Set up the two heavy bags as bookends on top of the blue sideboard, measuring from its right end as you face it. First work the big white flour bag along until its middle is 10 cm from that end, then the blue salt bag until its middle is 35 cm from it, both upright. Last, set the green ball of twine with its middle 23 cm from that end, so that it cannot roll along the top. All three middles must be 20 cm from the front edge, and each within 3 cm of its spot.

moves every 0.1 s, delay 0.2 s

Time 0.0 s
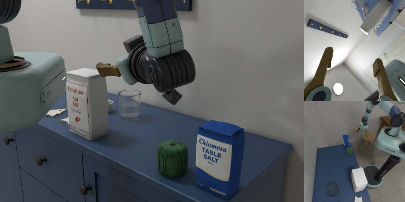C518 R485527413466507594415540466100e484477362

hold
R498501503499497496500
R496504507498493489500
R494506511498488482500
R492508514498484476500
R491509515498481473500
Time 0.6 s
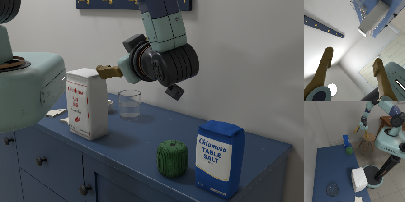C518 R483529416458515590425551457100e484475366

R492508516500480472500
R493507516502480472500
R494506515503480473500
R495506516504480473500
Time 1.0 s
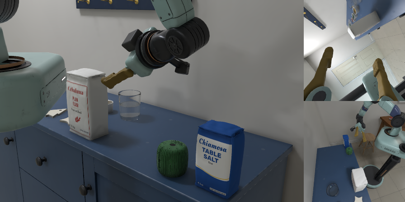C518 R480532423444536575467573441100e482471376

R495505517506479474500
R495504518507479474500
R495504518509478475500
R495503519510478476500
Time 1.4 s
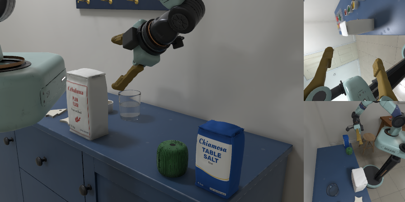C518 R477535431440554560517581444100e478467385

R495503520511478477500
R494503520511477477500
R493503521512477478500
R492504523513477479500
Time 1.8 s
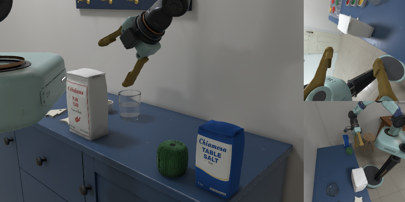C518 R475536439443566548561574471100e473465393

R491505524514476480500
R489505524515476481500
R488506525515476482500
R487508526515475482500
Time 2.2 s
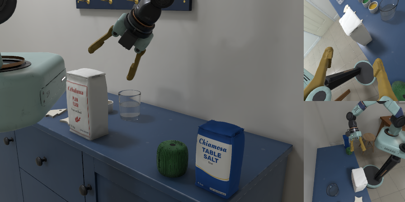C518 R471538448447573543583556505100e470464398

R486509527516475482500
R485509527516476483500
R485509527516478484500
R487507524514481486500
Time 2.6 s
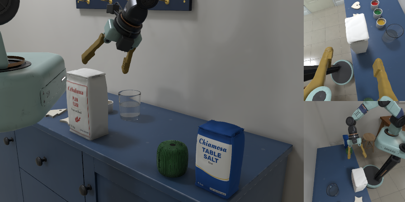C518 R465542461453578541582523552100e465467406

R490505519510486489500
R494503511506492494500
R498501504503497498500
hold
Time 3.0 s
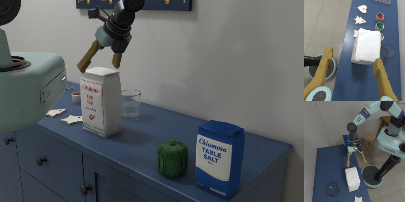C518 R460544470456579542570501571100e462469410

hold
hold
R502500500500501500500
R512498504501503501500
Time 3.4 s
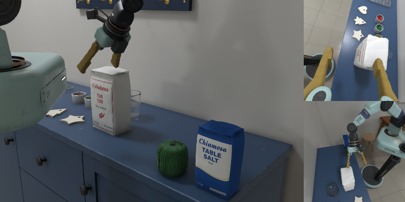C518 R460544470456579543570500571100e462469410

R523497507501505501500
R532496510501506501500
R534498513502507501500
R524508515502506501500
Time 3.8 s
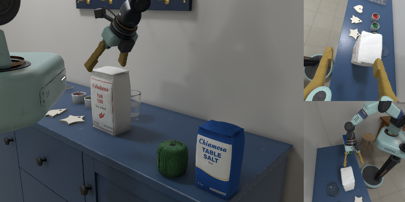C518 R469543473458578546574500567100e465473411

R510519517501504501500
R498525517
R492526516
R491524514501501499500
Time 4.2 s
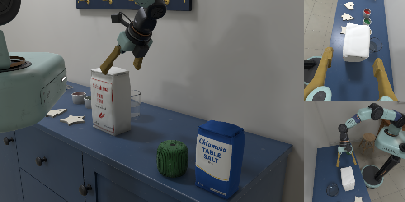C518 R474550479459577549578501563100e469485414

R491522511
R492519510
R493516509
R496510505
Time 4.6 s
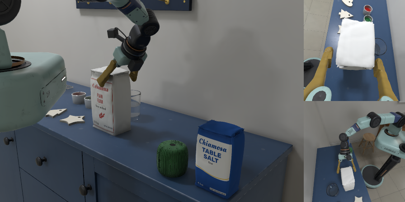C518 R471559484460577550578500562100e467493417

hold
hold
R500500500500500500460
R500500500500500500460
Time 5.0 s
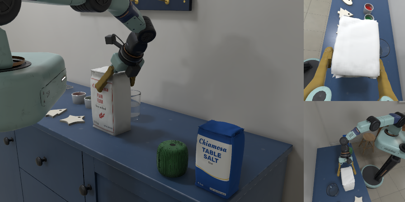C518 R470562486460577550578500562100e466496418

R500500500500500500460
hold
R500500499500500500460
R500500499500500500490
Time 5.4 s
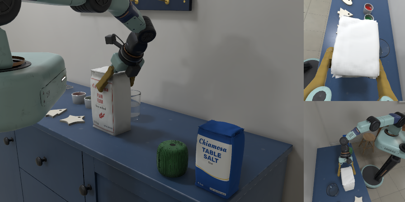C518 R470562486460577550578500562088e466497418

R500500499500500500490
R500500499500500500490
R500500499500500500490
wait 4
R508500493500504500500
R517500486500508500500
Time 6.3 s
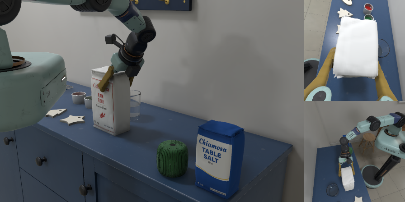C518 R470562486460577551578500562080e466496418

R525500479500510500500
R529500475500512499500
R532500473500514499500
R533500474500516499500
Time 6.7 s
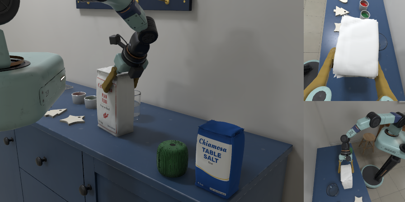C518 R476562481466576555585500552080e470488414

R533500476500517499500
R533500477500517500500
R533500478500518500500
R532500479500518500500
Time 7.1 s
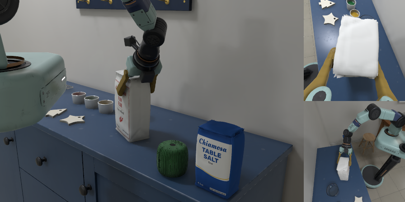C518 R490562470481577561596500530080e474482407

R531500480500518500500
R530500482500518500500
R529500483501519500500
R529500484501519500500
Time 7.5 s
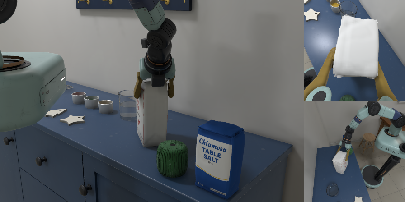C518 R503562461498577564600500502080e477479403

R529500484500518500500
R529500484500518500500
R530500484501518499500
R530499485501518499500
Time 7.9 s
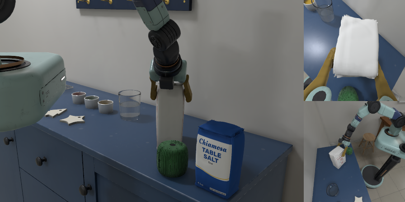C518 R515562455516577562597500475080e478478400

R530500484501518500500
R530500483500518500500
R531500480500516499500
R532500478500514499500
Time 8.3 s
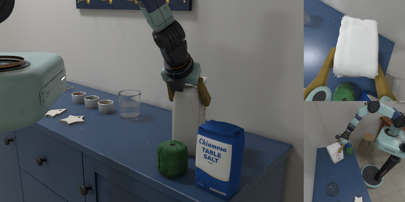C518 R527562448532577556586501449080e479478398

R529500476500509499500
R526500475500504499500
R520500478500500499500
R514500483500498499500
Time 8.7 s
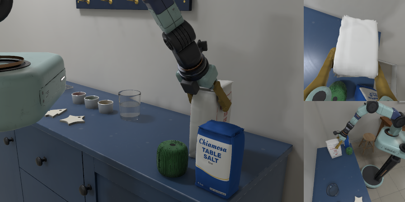C518 R538562439541577549576500435080e482480394

R508500490
hold
hold
R502500500500500500521
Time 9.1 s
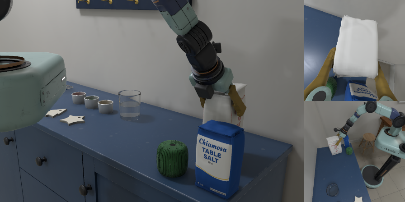C518 R543562433541576550577500437080e484482391

hold
hold
hold
R499498500
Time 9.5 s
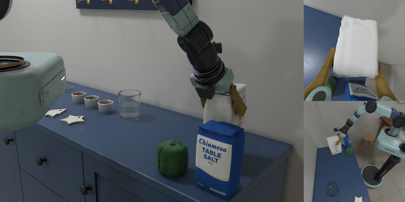C518 R543562433541576550577501437094e484482391

R494493492500502502500
R488487483499505505500
R480482477499509507500
R473481476498512508500
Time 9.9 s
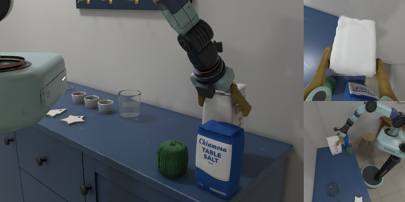C518 R542560431540577549576502435100e483477389

R470484482497514508500
R471490489495515507500
R475497495494516505500
R478502499493516503500
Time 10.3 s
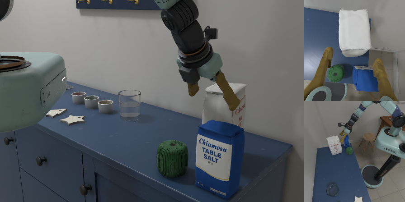C518 R531552422540583539562507422100e475464388

R481506501493516501500
R484507502494516499500
R485509502495516497500
R485510501495516495500
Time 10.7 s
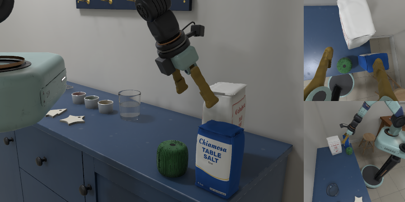C518 R523553422545587520541500409100e469461395

R485511501496515493500
R483514500496515492500
R481518499498515491500
R478523497500514491500
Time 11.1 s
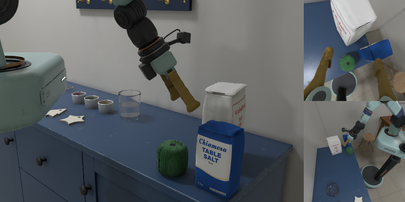C518 R516557423555583503518491402100e465465404

R477529497504511493500
R478533497507509495500
R482529497508507499500
R488521498507504501500
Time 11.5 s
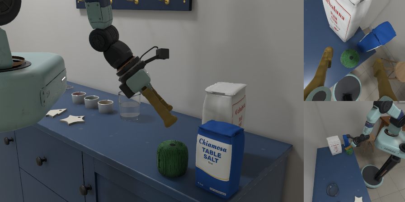C518 R507568422565576493499492400100e461476415

R494511499504502502500
hold
R500500500
hold
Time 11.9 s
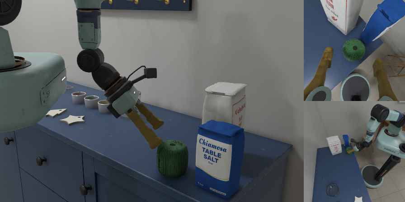C518 R502576421564576495493500400100e461480418

R501501500
R506509499
R512518498
R516523498
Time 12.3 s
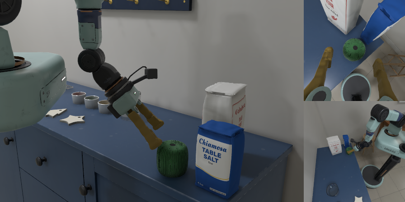C518 R503577421564577495493500400100e462482418

R516524499
R514522499
R512519499
R510517499
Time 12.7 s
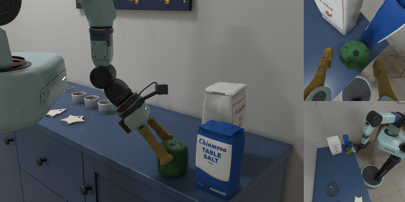C518 R510587420564577495493499400100e467492417

R509515499
R506509499
hold
hold
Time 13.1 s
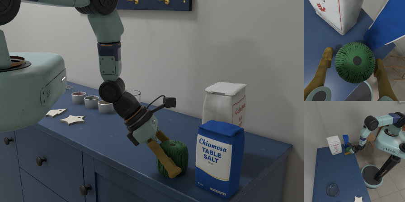C518 R514593420564577495493500400100e470498415

R499499500500500500460
R500500500500500500460
R500500500500500500460
hold
R500500500500500500460
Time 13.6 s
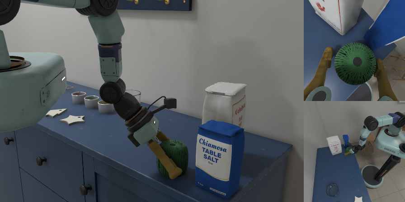C518 R514593420564577495493500400100e470498415

R500500500500500500460
R500500500501500500490
R500500500501500500490
R500500500500500500490
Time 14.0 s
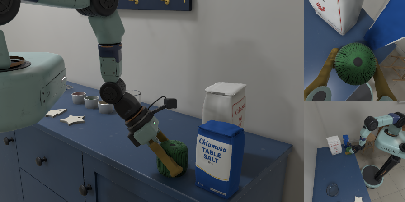C518 R514593420564577495493500400075e470498415

hold
hold
hold
hold
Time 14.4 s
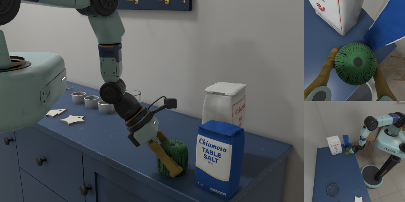C518 R514593420564577495493500400075e470498415

R498492503500498500500
R494484508500494500500
R488482516500489500500
R483485522500485500500
R480490526500482500500
R477494528500481500500
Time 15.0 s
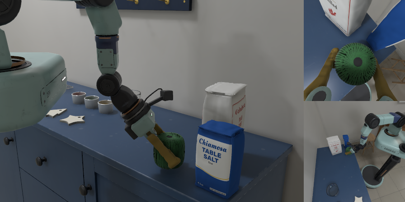C518 R510587425564577503505500400075e467491417

R475496528500482500500
R474499527501481500500
R473502526501481500500
R473505524500481501500
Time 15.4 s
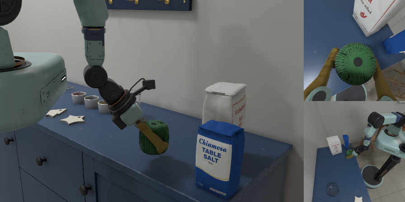C518 R500585437562576519531499405075e460489421

R474508523500482501500
R475510520501482501500
R479510516501485501500
R485510511500489500500
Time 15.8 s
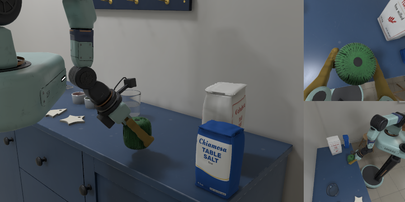C518 R489587447554576535555499416075e455492423

R492511505500494500500
R497511501
R500507500
hold
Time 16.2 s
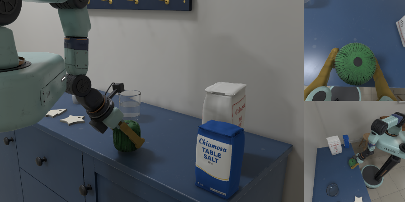C518 R483592451549576542566500425075e454497424

R500500499
hold
R500500500500500500521
hold
hold
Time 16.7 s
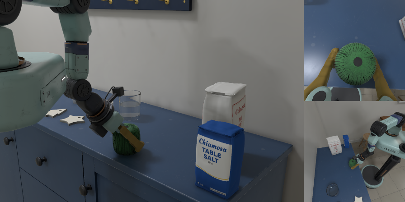C518 R484593451549576542566500425075e454497424

hold
hold
hold
R500498499
R501489499500504500500
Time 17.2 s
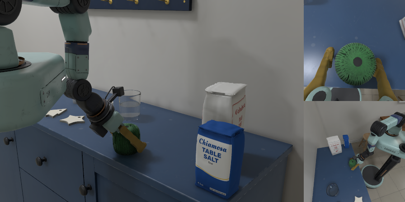C518 R484593451549576542566500425096e454497424

R502478500500509499500
R502469499501514499500
R503466498501517499500
R505467495501519499500
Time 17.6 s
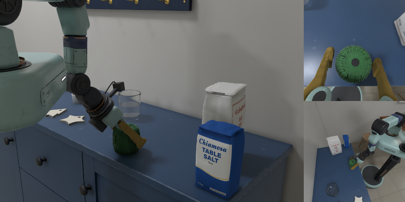C518 R484588451552576539561500421096e453493425

R508471492500519499500
R511475489500519499500
R514479485500520499500
R517482480500520498500
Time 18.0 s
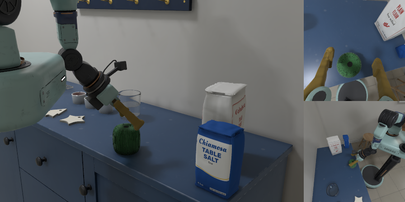C518 R487573448562575523535500406096e447478422

R520484475500519498500
R523486471500519499500
R526488468500520499500
R529489465499520499500
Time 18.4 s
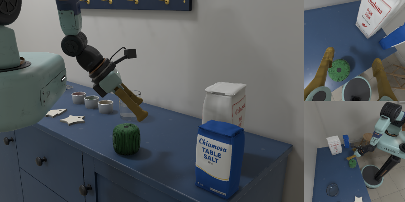C518 R494566439567574506508501400096e450473419

R530490464499520499500
R532492464499520498500
R533493465499519498500
R533493469499518498500
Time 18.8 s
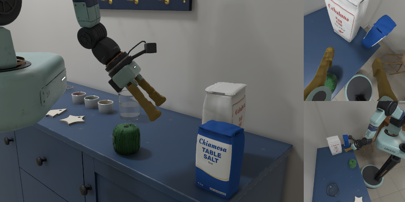C518 R506561425566574486479500402096e459471414

R531494474499517498500
R525495481499514499500
R518496488499510499500
R509498494500506499500
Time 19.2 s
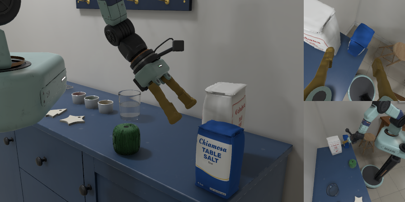C518 R520559413561573469455500411096e467473410

R503500498500502499500
hold
hold
R506509496
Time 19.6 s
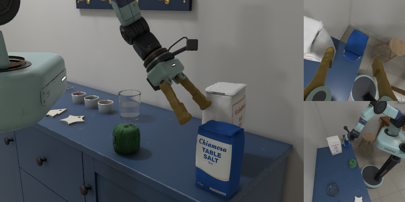C518 R523558410559572464448500414096e468474409

R512518493
R515523491
R515523491
R513522492
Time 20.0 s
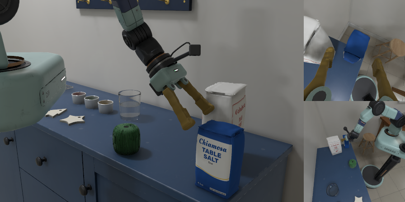C518 R526562409559572464448500414096e470478409

R511520493
R510517494
R509514495
R506509497
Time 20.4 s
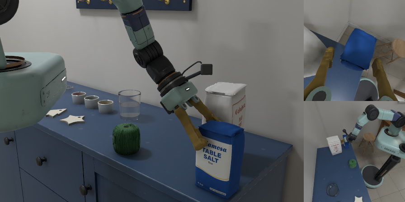C518 R532572405559572464448500415096e476488408

hold
hold
R499499500500500500460
R500500500500500500460
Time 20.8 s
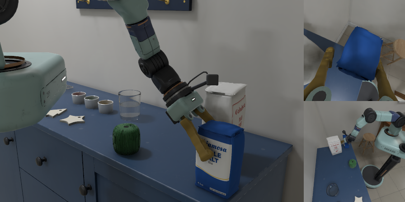C518 R534575404559572464448500414096e477490407

R500500500500500500460
hold
R500500499500500500460
R501500500500499500490
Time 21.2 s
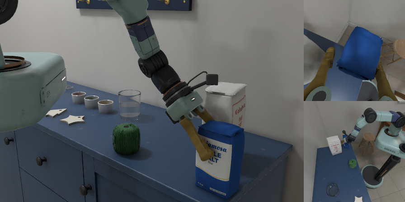C518 R534575404559572464448500414072e477490407

R501500501500499500490
R501500501501500500490
R501500501501500500490
hold
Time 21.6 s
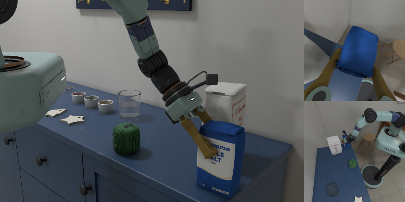C518 R534575404559572464449499414060e477490407

hold
hold
hold
R492500506500499500500
R482500511500498500500
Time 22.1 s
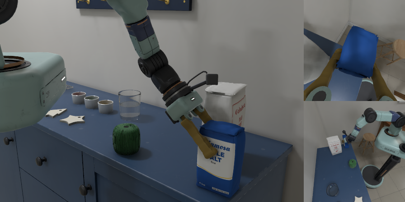C518 R534575404559572464449500414059e477490407

R473500516500497500500
R469500519500496500500
R468500521500495500500
R469500522500495500500
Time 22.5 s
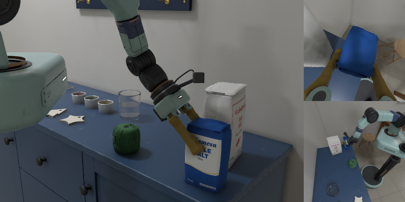C518 R526575409561572466452500412059e473488411

R471500524500494500500
R473500526501492500500
R476500529501490500500
R480500532500488500500
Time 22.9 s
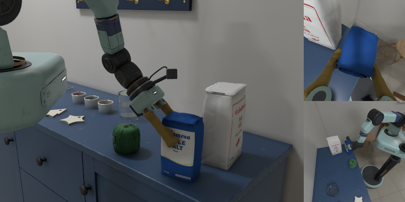C518 R512575421564572473461500408059e463486419

R486500535501485500500
R492500535501482500500
R498500533501481500500
R502500532501481500500
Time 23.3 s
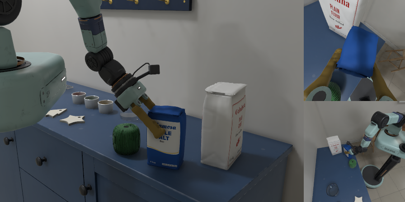C518 R505575433568572485479500402059e457487422

R503500531501482500500
R503500530500482501500
R502500529500481501500
R500500528501481500500
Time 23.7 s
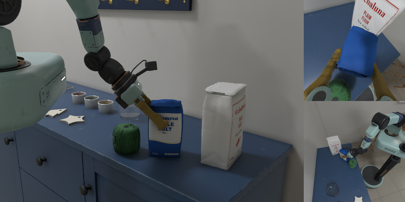C518 R506575448569572506510499400059e456488422

R498500528501481500500
R496500529500481501500
R494500529500482501500
R491500529501482500500
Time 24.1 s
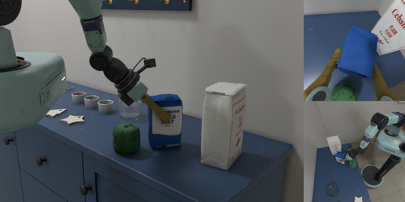C518 R506575460565572526537499407059e457488422

R488500528501482500500
R487500527500483500500
R487500524500485501500
R488500520500488501500
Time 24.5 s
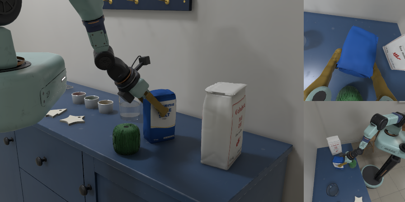C518 R501575472556572542560499420059e457490422

R490500516500491500500
R492500512501493500500
R495500507501496500500
hold
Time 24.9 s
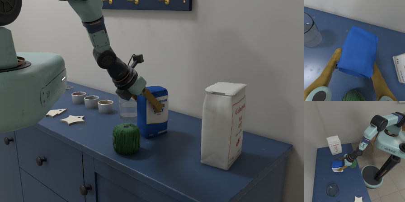C518 R497575479549572549571499430059e456491423

hold
R500500501500500501500
hold
hold
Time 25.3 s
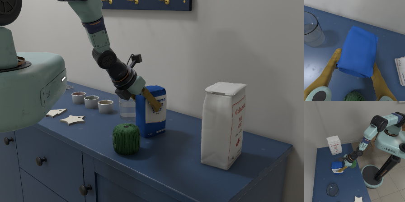C518 R497575479549572550572499431059e456491423

R500500501500500501529
hold
hold
hold
hold
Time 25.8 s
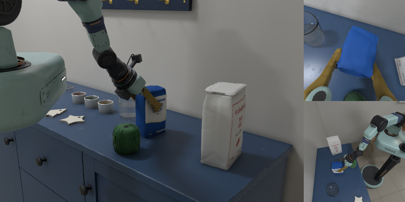C518 R497575479548572550572499431059e456491423

hold
hold
hold
R498499498
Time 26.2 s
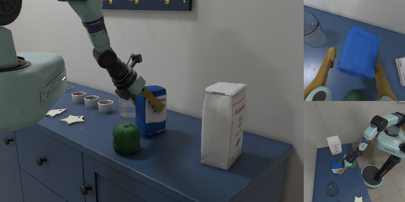C518 R497575479548572550572500431088e456491423

R491499493
R484499485500502500504
R476498477499505501500
R471497470499508501512
R472497464499511500500
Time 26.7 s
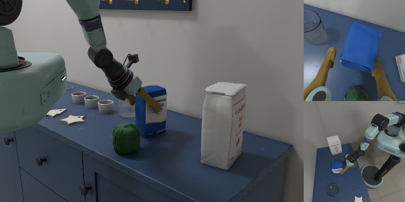C518 R492575475549572549571500429088e453486423

R477498459499514500500
R483499458499515501500
R488500459499513501500
R492501467499510501500
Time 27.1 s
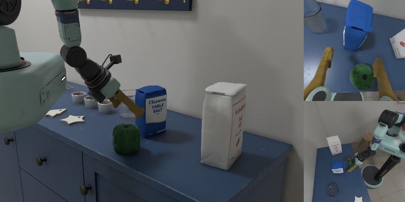C518 R480573459555573540558500418100e444480424

R495501476499507501500
R498501487499504500500
R500500495
hold
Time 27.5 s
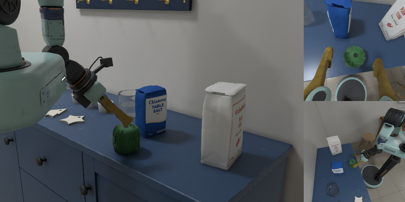C518 R477573447559574532547501412100e442479424

R500500500500501500500
hold
R500500499
R501502500
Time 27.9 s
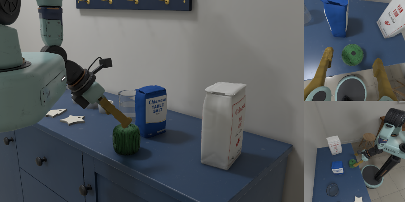C518 R477573447559574531546500411100e441479424

R504511502
R507520503
R509525504
R509526505
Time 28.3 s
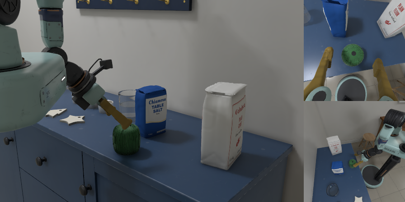C518 R478577447560574531546500411100e443484425

R508524504
R507521504
R507519503
R506516503
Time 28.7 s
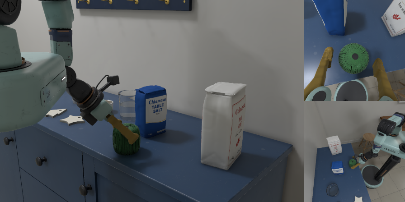C518 R482588449560574531546500411100e446494426

R503510501
hold
hold
R500499500500500500460
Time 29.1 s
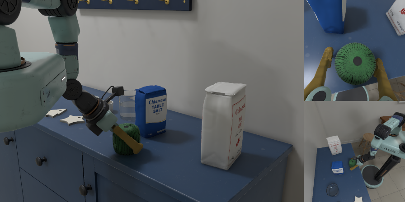C518 R484593450560574531546500411100e448499426

R500500500500500500460
R500500500500500500460
hold
hold
R500500500500500500460
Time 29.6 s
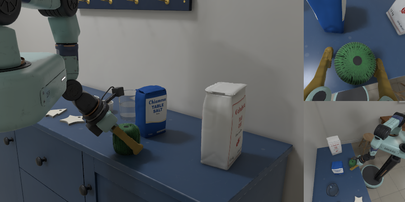C518 R484593450560574531546500411098e447499426

R500500500500500500490
R500500500500500500490
R500500500500500500490
hold
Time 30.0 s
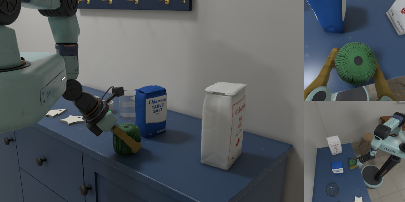C518 R484593450560574531546500411074e447499426

hold
hold
hold
hold
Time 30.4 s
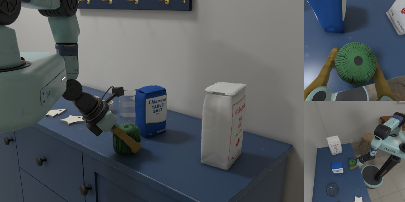C518 R484593450560574531546500411074e447499426

R506490499500498501500
R514481498500497501500
R530481499500495501500
R543486502499492501500
R550493507499490501500
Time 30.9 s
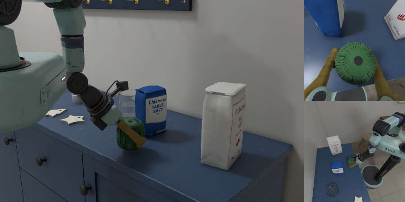C518 R491587450557575533550500413074e455493424

R551498513500489500500
R548503518500487500500
R543505522501486499500
R533508520502488498500
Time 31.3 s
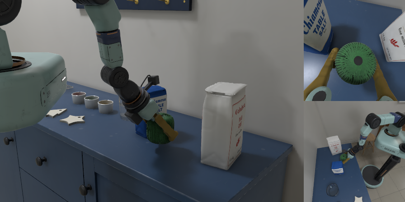C518 R512587455549577541564500423074e470495415

R523511515502492497500
R512513508501496498500
R503512503
R500507501
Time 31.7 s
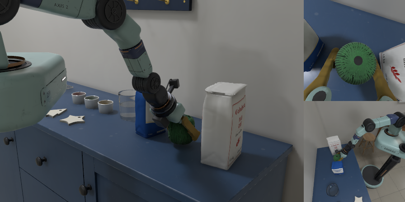C518 R523591462545575549573500432074e474507411

R499502500
hold
hold
R500500500501499500522
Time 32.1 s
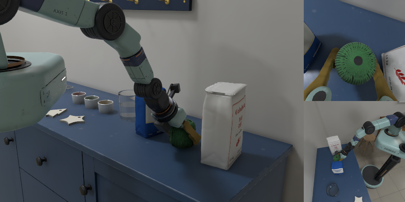C518 R523593462545575549573500432074e473509411

hold
R500500500500500500500
hold
hold
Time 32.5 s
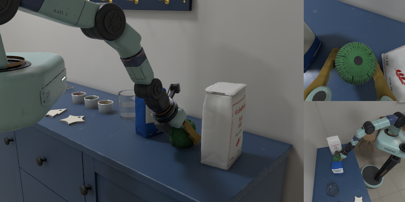C518 R523593462545574550574500433077e473509410

hold
R500498500
R500488500
R500477500
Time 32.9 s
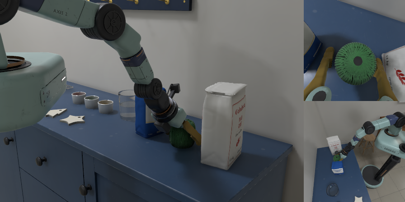C518 R523593462545574549574500432096e473509411

R498466498
R496458496
R493453494
R490453492
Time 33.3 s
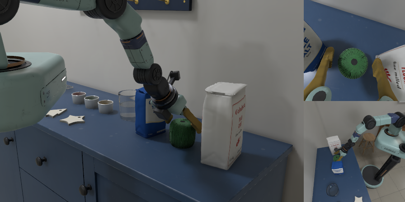C518 R522579461545574549574500432096e474494411

R486455490
R482457489
R478458488
R475460488
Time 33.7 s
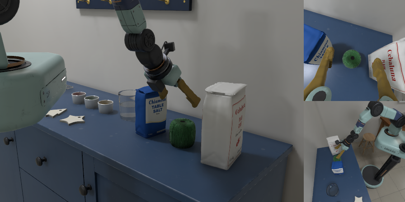C518 R517562458545574549574500432096e471478409

R475463488
R477467490
R481474492
R487482495
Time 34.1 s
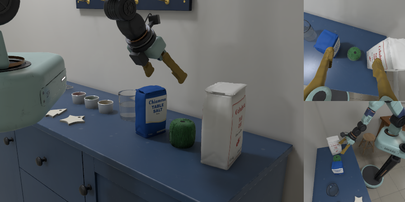C518 R506543452546574549574500432096e459458401

R493491498
hold
R500500500
hold
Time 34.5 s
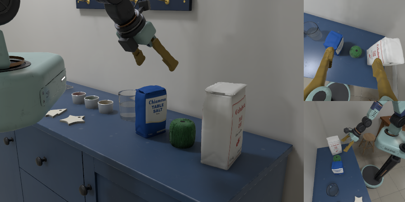C518 R502538450545574549574500432096e455454398

hold
hold
hold
hold
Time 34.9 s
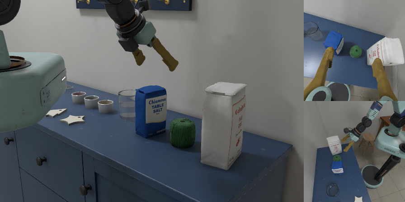C518 R502538450545574549574500433096e455454397

hold
hold
hold
hold
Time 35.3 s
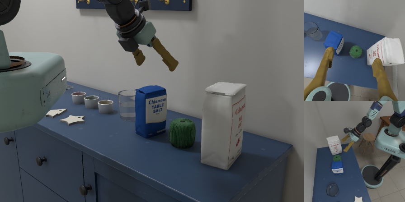C518 R502538450545574549574500433096e456454398

done
